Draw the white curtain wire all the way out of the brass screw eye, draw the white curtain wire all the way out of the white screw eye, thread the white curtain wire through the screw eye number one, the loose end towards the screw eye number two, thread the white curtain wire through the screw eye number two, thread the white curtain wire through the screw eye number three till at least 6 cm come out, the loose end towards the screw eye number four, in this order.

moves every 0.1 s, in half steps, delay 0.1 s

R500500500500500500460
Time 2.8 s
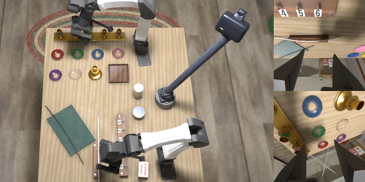C565 R466882488470591472505472404075 L501883335448585496492490401075

R502498488499498503460 L490482498498500505500
R502494473496494506460 L472456494497500514500
R508492451495486509479 L452418488495500526500
R513492427492478512500 L430376483492500538500
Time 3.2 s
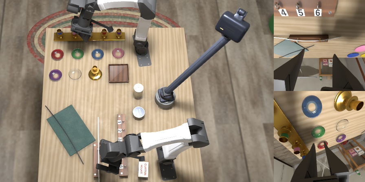C565 R467882487470591471506472404022 L501882335447585496492490401075

R522488400491468515500 L421348483491500547500
R524488375491460519500 L427336485489500548500
R524488360491454521500 L439350488492500542500
R523492356493452525500 L456372492493500535500
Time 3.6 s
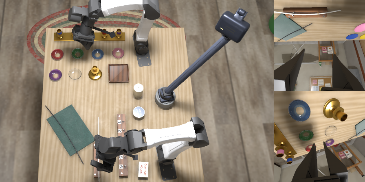C565 R470881474471589465524471407022 L490862333430571493495485401075

R516492355493454525500 L472410494495500524500
R508490352494454526500 L486450497497500514500
R502490352494454526500
R500496357494454526500
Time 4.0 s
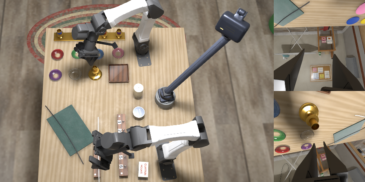C565 R475880451474585454551472419022 L486849332422562491497482402075

R496498359494454526500
R496496354493452529500
R501496350491450530500
R506496346488448529500
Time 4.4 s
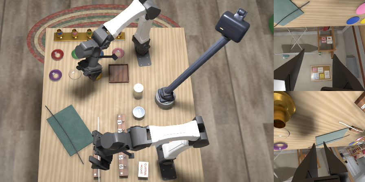C565 R479881431480582446572475435022 L486849332422562491497482402075

R511504344487446527500
R514512341487446525500
R517522337487444525500
R519530336485444526500
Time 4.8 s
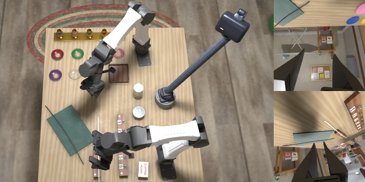C565 R483883410488578439588480457022 L486849332422562491497482402075

R519538336485442526500
R519546336485440526500
R518550343484442524500
R519550358486446523500
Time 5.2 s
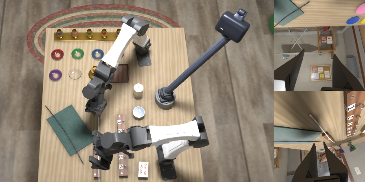C565 R487890388497575434598488482022 L486849332422562491497482402075

R518546382487454521500
R517538404489462515500
R511526428490470513500
R506516448493478509500
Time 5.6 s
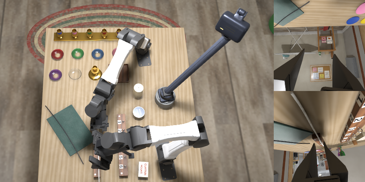C565 R490898372505573432600495502022 L486849332422562491497482402075

R504510464
hold
R503504481496492502500
hold
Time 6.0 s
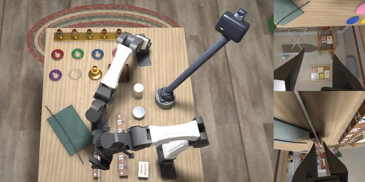C565 R490899368507572431600499508022 L486849332422562491497482402075

R503506486
R498518494499496498500
R488536507500498496500
R483550511501500493500
R485560511499498492500
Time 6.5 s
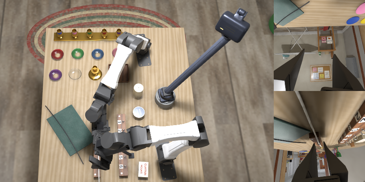C565 R489899368507572431600499509022 L486849332422562491497482402075

R489568509501500491500
R500566504502500488500
R511554495
R515540489500500496500
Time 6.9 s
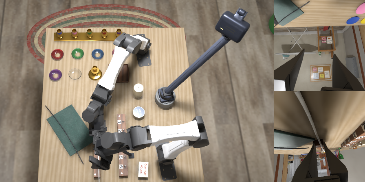C565 R487905370508572431600496508022 L486849332422562491497482402075

R515532489
R512528493501500497500
hold
R508528499503500497478
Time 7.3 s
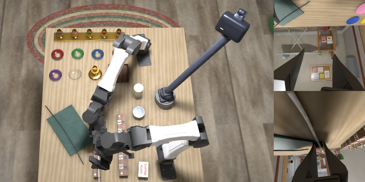C565 R488906368509571430600495508022 L486849332422562491497482402075

hold
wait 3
R498506505500500500500
R489476509493498503500
R483464527490496506500
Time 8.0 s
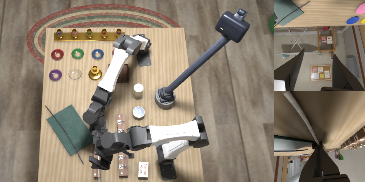C565 R489906368509571430600495508002 L486849332422562491497482402075

R488464548
R487464574
R488468585
R491472588
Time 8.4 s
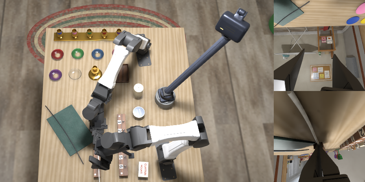C565 R487906375509571430600496508002 L486849332422562491497482402075

R495476588489496505500
R496478584
R495478578
R495480567
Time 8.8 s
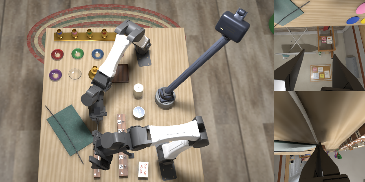C565 R486905390508571430600496507002 L486849332422562491497482402075

R499482555491494504500
R504484546493494503500
R508486536494494502520
R508486525496494500500
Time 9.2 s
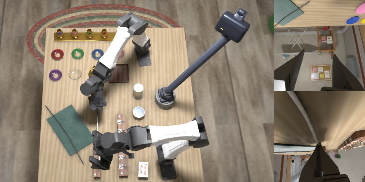C565 R486905400508571430600496507002 L486849332422562491497482402075

hold
hold
R507490506
R507492495500498500500
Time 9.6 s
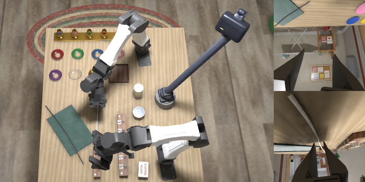C565 R486905403508570429600496508022 L486849332422562491497482402075

R505496481504502498500
R507488458506502498500
R505474438
R502470406500504500500
R501476383498504501500
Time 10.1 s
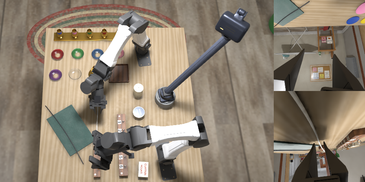C565 R487903398509570429600496509022 L486849332422562491497482402075

R507492380499506498500
R511510390502506495500
R514520412506506493500
R510522431508506492500
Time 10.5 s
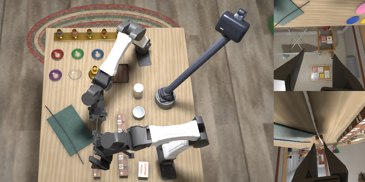C565 R487897380508567426599499510022 L486849332422562491497482402075

R505520448
R501516461507506495500
R501514476
hold
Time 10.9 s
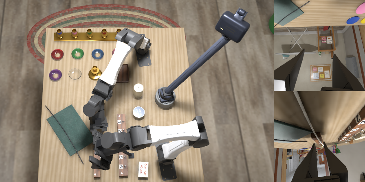C565 R489898370509567426599497510022 L486849332422562491497482402075

hold
R502516499
hold
R497520499504498498500
R489524500501490497500
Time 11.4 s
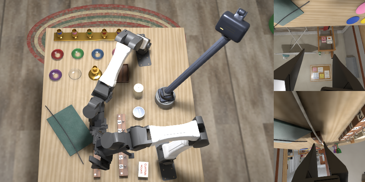C565 R489898369509567426600496508022 L486849332422562491497482402075

R482530494497486499500
R479532487494482500500
R490542487496482500500
R509552490499482498500
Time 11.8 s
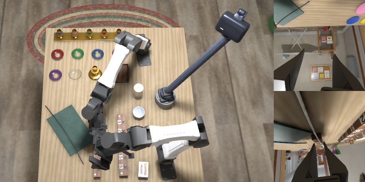C565 R487901369511567427599496512022 L486849332422562491497482402075

R520550492501486497500
R517542493501494497478
R510530494501500497500
hold
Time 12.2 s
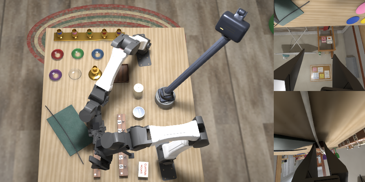C565 R487906369515568428599495516016 L486849332422562491497482402075

hold
hold
R498514512504502500500
R485488528504504505500
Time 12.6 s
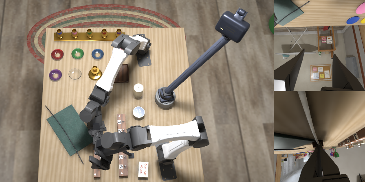C565 R488906368515567427599495516002 L486849332422562491497482402075

R481478549509508507500
R482474572514510507500
R485470590520514507500
R487468599521516504500
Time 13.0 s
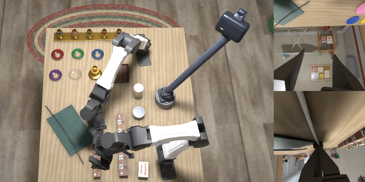C565 R487905373513569429599496514002 L486849332422562491497482402075

R493444583519516503500
R502410558512514504500
R513376542
R522350537503510503500
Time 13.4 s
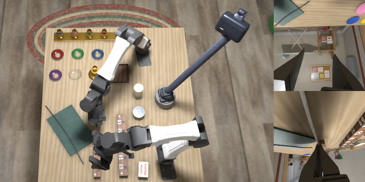C565 R486899383508575434600496508002 L486849332422562491497482402075

R529334544501510502500
R541332559501508502500
R558354582506508500500
R570386607513508495500
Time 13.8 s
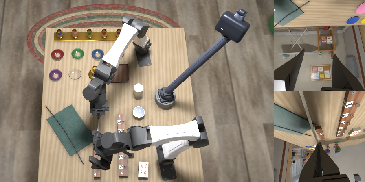C565 R489878387504574432600498505002 L486849332422562491497482402075

R570412627517504493500
R562426641514498492500
R551444654512490493500
R541462663510482494500
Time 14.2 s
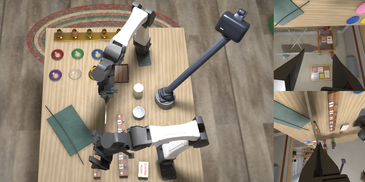C565 R497861401503574433600498503002 L486849332422562491497482402075

R532484666508476492500
R534506661506468493500
R545542624504466494500
R555580566503470497500
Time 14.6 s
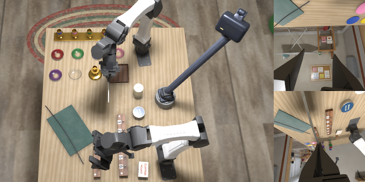C565 R498857424507576435600498508002 L486849332422562491497482402075

R561614507503476497500
R558634461501482497500
R545636436498488501500
R530628431
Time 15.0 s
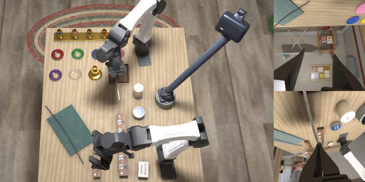C565 R509875430519579442597491521002 L486849332422562491497482402075

R519618440
R514606455
R507586465493508509500
R501566467
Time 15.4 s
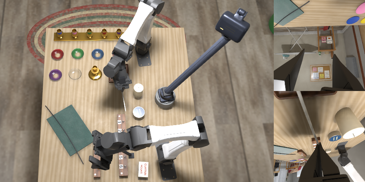C565 R515893425521580443597491524002 L486849332422562491497482402075

R496552465
R494544464
R493538466
R493530473
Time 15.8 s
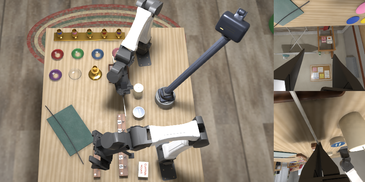C565 R516900421519579442597493522002 L486849332422562491497482402075

R493522479
R495516487
hold
hold
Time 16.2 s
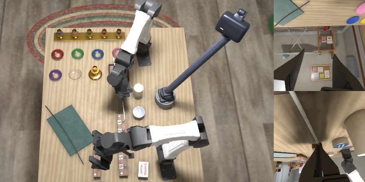C565 R516902418517578440598495522002 L486849332422562491497482402075

hold
R501512502502502499500
R500512504501504497500 L497492499
R496510506500506494500
R493510505
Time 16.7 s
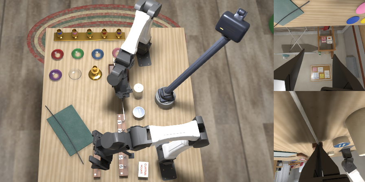C565 R515902418517578439598495521002 L486849332422562491497482402075

hold
hold
R502508499498502494500
hold
hold
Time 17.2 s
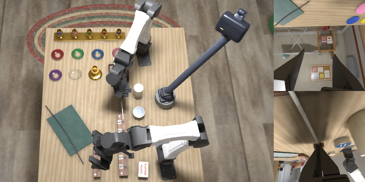C565 R514903419516577439598495519002 L486849332422562491497482402075

R503508501
R504506498
R505498485497498497500
R506490472493498499500
R501490467494498502500
R493490462495500504500
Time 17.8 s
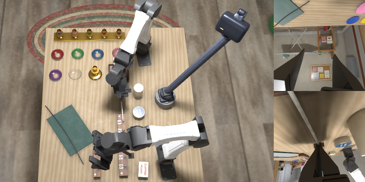C565 R514903418517577438598494519002 L486849332422562491497482402075

R490488459496502506500
R486490460
R489492468
hold
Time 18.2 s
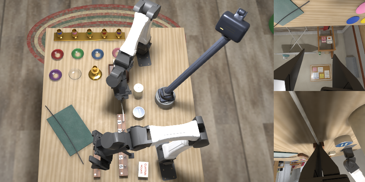C565 R515903416516577439598494519002 L486849332422562491497482402075

hold
hold
R492486492490498502500
R494484507
R497486519
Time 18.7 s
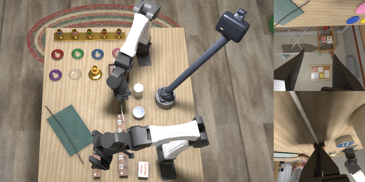C565 R514903415516578440598495518002 L486849332422562491497482402075

R504488526491496499500
R511492526
R510498520497494497500
R508500514
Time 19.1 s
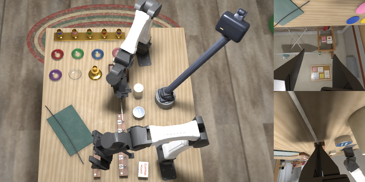C565 R514902418515577438598496518002 L486849332422562491497482402075

R508500510498496496500
hold
hold
R503498492500500500500
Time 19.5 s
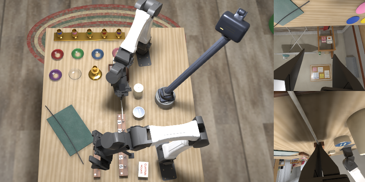C565 R514902419516576437598495519002 L486849332422562491497482402075

R500496478501500502500
R498496475
R495496476503502501500 L497492499
hold
R493496488
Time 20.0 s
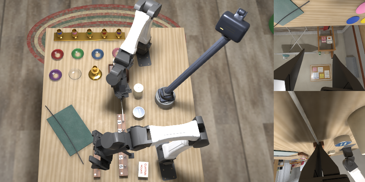C565 R514902417516576438598495520002 L486849332422562491497482402075

hold
hold
R495498487501502502500
R492496482499502503500
R493496477
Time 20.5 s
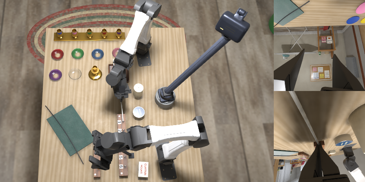C565 R514902416516577438598495519002 L486849332422562491497482402075

R492494475
R493494473
R493494473
hold
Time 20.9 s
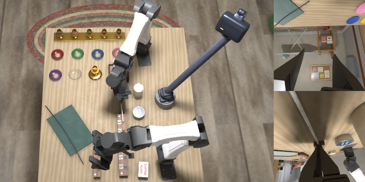C565 R514902415516577438598495520002 L486849332422562491497482402075

hold
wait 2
R499494477494500500500
R504494468490498498500
R506496456490496498500
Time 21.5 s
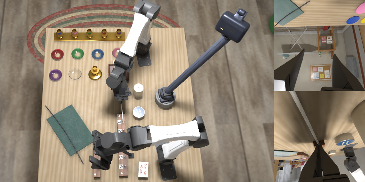C565 R514902414516577438598495519002 L486849332422562491497482402075

R505500448488496496500
R502500447
R500496448
R499494455488498498500
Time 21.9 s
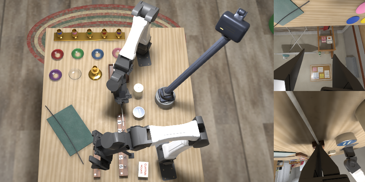C565 R515904410518576437598494521002 L486849332422562491497482402075

R499492461
hold
hold
R502492478493498499500
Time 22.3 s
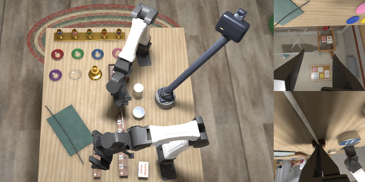C565 R515904407518574436598495521002 L486849332422562491497482402075

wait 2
R503492477493498499500
R503494475
R497496473494502500500
R490496472495504504500
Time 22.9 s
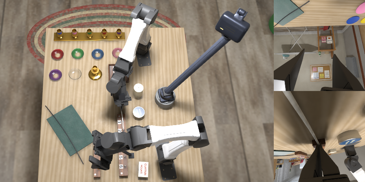C565 R515904407518574435598495521002 L486849332422562491497482402075

R490496470
R487494469
R489492468
R490492470
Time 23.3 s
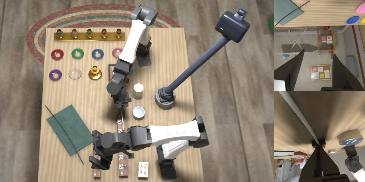C565 R515904405517574435598495520002 L486849332422562491497482402075

R491494473497502503500
hold
hold
R493496483
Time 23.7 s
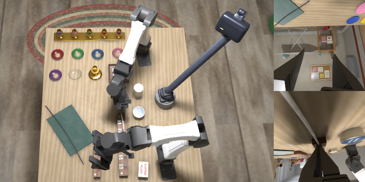C565 R514904403517574434598496520002 L486849332422562491497482402075

hold
R497496486501502502500
R499496487504502500500
R500496485506504500500
R504498483508506499500
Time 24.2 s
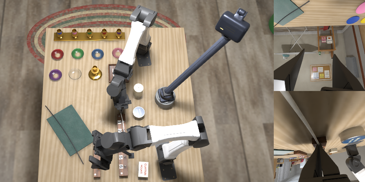C565 R514904402517574435598496520002 L485849332422562491497482402075

R506500482511508500500
R508502482511508500500
R508502482509508501500
R505502485507508501520
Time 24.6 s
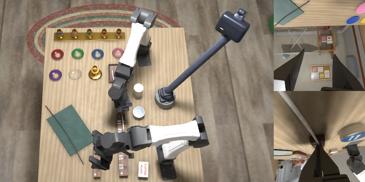C565 R516903400516576437598495519002 L485849332422562491497482402075

hold
hold
hold
R495500498
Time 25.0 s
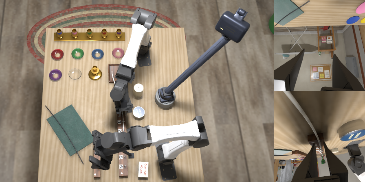C565 R516903399515576437598495517022 L485849332422562491497482402075

R490480498500502500500
R484460498494500502500
R482454514496500506497
R486454529495498513500
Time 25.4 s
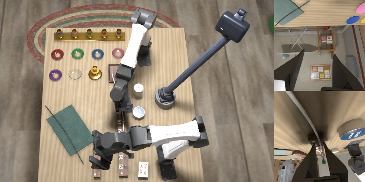C565 R516902399514577437599495516022 L485849332422562491497482402075

R494460537488494522500
R502476542483490531500
R505502550483490533500
R499514546484490535500
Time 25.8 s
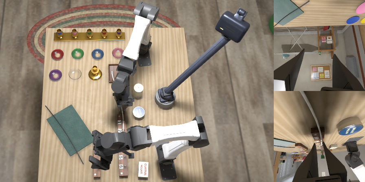C565 R515897404510574433598504518019 L485849332422562491497482402075

R492508534483492533500
R484496519482494529500
R483488507482494525500
R485488500484496519500
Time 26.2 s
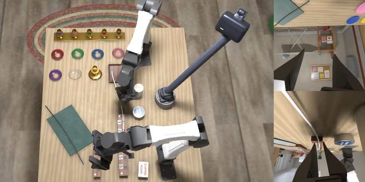C565 R516900412504572431596515522019 L485849332422562491497482402075

hold
hold
hold
R495492498
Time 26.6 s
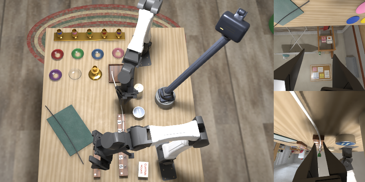C565 R515900412502570428595521522019 L485849332422562491497482402075

R496494500497500503500
R496502502501502493500
R497512503508504482500
R499520503511506474500
R501530502514506471500
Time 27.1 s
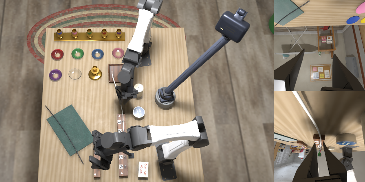C565 R514900412502569428595520522019 L485849332422562491497482402075

R504534500
R509534501506500482500
R507528501502498488500
R504520498498498494500
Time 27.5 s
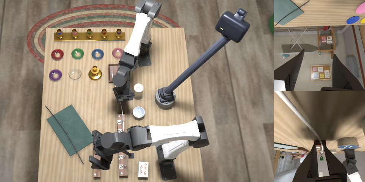C565 R514904412507573432598510520019 L485849332422562491497482402075

R501514497497498497500
hold
R502512499
R502510499499498498481
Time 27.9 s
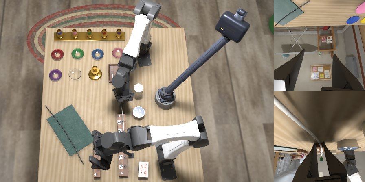C565 R514906412508573432598508520019 L485849332422562491497482402075

hold
hold
hold
hold
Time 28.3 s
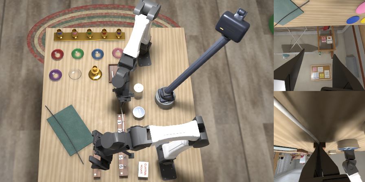C565 R514906412508572431598508520002 L485849332422562491497482402075

R501508497497496499500
R500508494493492499500
R499506487489490500500
R498504486488490498500
R501504487488490498500
R501504487
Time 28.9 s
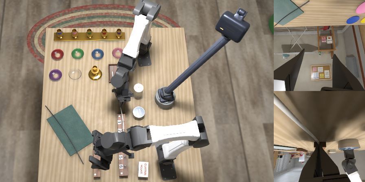C565 R513906411509571430597509522002 L485849332422562491497482402075

hold
hold
R502508499497496499500
hold
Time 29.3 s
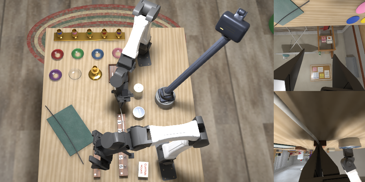C565 R513905409511568428597510524002 L485849332422562491497482402075

R503506501
R502502499499496498500
R500498496501494497500
R498496494
R498496494
hold
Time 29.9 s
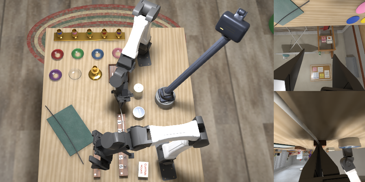C565 R513905409512568427596510525002 L485849332422562491497482402075

R500496494
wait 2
R503500492501498493500
R507502491502500490500
R507502486503500486500
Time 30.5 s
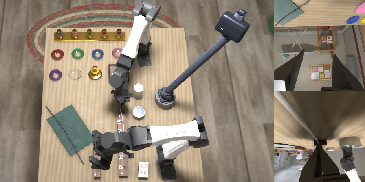C565 R513905409513568428596509525002 L485849332422562491497482402075

R507500480501502487500
R500494470497502493500
R497488460494502500500
R496486463
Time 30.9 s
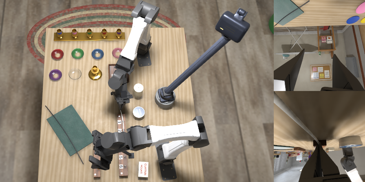C565 R513905407515568428597505525002 L485849332422562491497482402075

R493486468
hold
hold
hold
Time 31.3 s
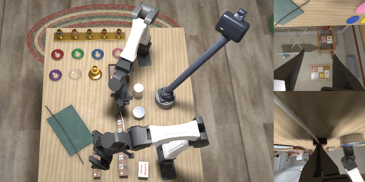C565 R514904404515567427597506525002 L485849332422562491497482402075

R496494484501502502500
R499492481504502500500
R499486470500502500500
R497484462496504502500
R500488463494504502500
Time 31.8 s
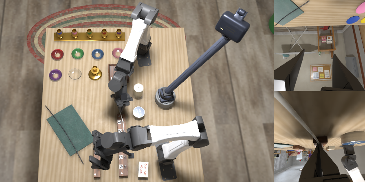C565 R514903402515567427596506526002 L485849332422562491497482402075

R501494465496506502500
R501492465494506502500
R497488467493506503518
hold
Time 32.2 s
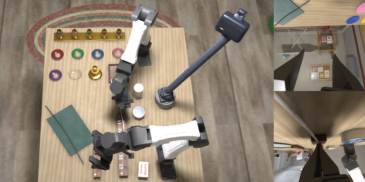C565 R515903400515567427597506525002 L485849332422562491497482402075

hold
R492492482
R494490485496502502500
R492476492
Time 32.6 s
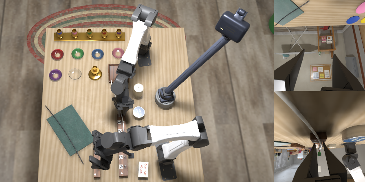C565 R515902398514566426597507524020 L485849332422562491497482402075

R494460496498500501495
R501440491499504503500
R511430478503506503500
R515448442509514507500
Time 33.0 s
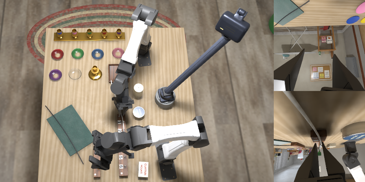C565 R515900398513566426597506523015 L485849332422562491497482402075

R517480404516522508500
R515512384523528508500
R506542383529534507500
R502550404530534509500
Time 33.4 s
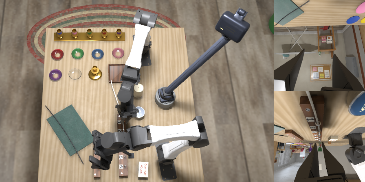C565 R518892381507567426598511519015 L485849332422562491497482402075

R498538421526534511500
R495526435522530511500
R496520448516526508500
R495520467516520507500
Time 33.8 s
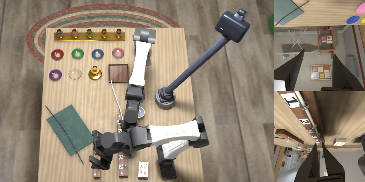C565 R519896367496573432599513508015 L485849332422562491497482402075

R496522484515516505500
hold
hold
hold
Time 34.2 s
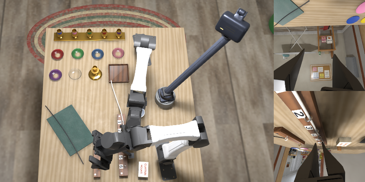C565 R519897363490575435599515503015 L485849332422562491497482402075

hold
R488526503504506500500
R479538502503506501500
R477546503
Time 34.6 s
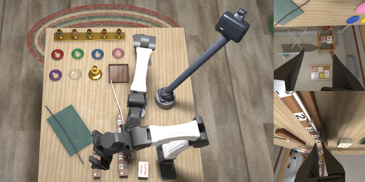C565 R518897364489576436599515502015 L485849332422562491497482402075

R480552504502502504500
R485556506503498501500
R493554505504496498500
R498546501
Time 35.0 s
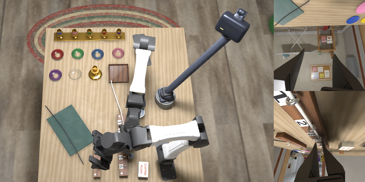C565 R517901364489576437599515501015 L485849332422562491497482402075

R499536498
R499530498
hold
hold
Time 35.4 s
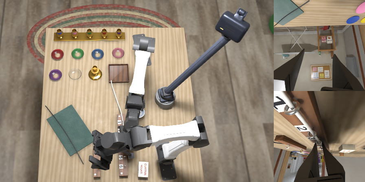C565 R517903364489576436599515502015 L485849332422561491497482402075

R499528503502498499485
hold
hold
R499526503504498498500
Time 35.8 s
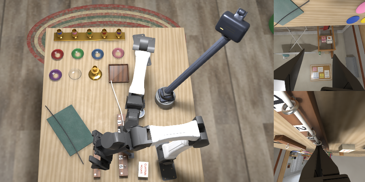C565 R517903364490576436599515502001 L485849332422561491497482402075

hold
R499518503506508500500
R497512499507518501500
R494508496507528501500
R484506493507536501500
R481506491507542501500
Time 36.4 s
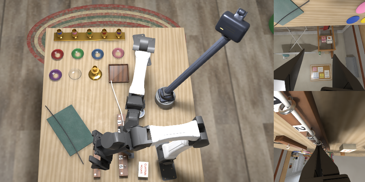C565 R517903363487576436599515498001 L485849332422561491497482402075

R476510488507546501500
R475514480508542503500
R472514475508534503500
R472516468507522501500
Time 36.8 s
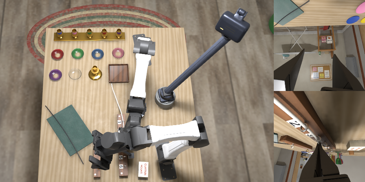C565 R515902360477577440597515482001 L485849332422561491497482402075

R473514470506510500500
R477516477
R481516486
R485518495
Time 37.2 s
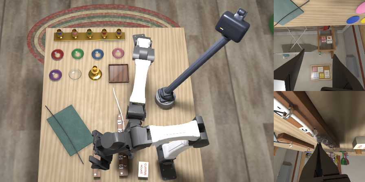C565 R512902354473577442596515475001 L485849332422561491497482402075

hold
hold
hold
R494516502506500500514
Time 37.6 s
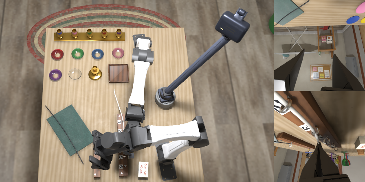C565 R511902354473577443596515475001 L485849332422561491497482402075

hold
hold
hold
R494516502
R501508502504502500500
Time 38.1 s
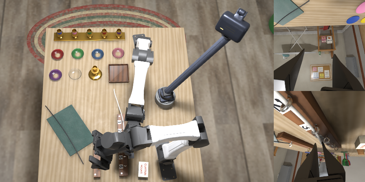C565 R511902354473578443596515475015 L485849332422561491497482402075

R506494500503504501515
R511452500499504503500
R512410508494504502500
R514390535
R519382566
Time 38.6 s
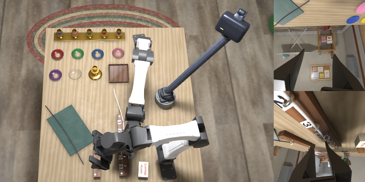C565 R512900354473578443595515474030 L485849332422561491497482402075

R518382590496502502500
R515400600
R512430588503504501500
R509460574
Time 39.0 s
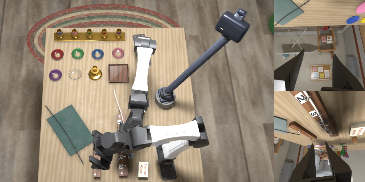C565 R514884362472576441596515474030 L485849332422561491497482402075

R509482559509502501500
R508492546
R507492534
hold
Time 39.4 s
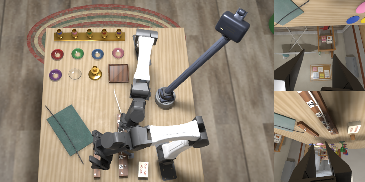C565 R515880370472577442595515474030 L485849332422561491497482402075

hold
hold
hold
hold
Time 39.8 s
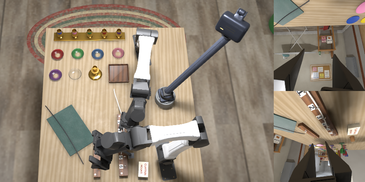C565 R516880371473577443596515474030 L485849332422561491497482402075

hold
hold
hold
hold
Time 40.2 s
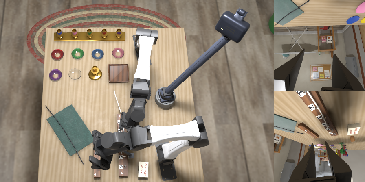C565 R516880371473577443596515475030 L485849332422561491497482402075

hold
hold
hold
hold
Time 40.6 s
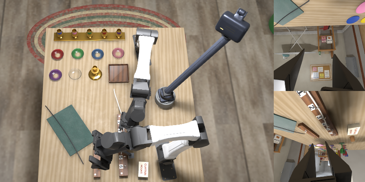C565 R516880371473577443596515475030 L485849332422561491497482402075

done
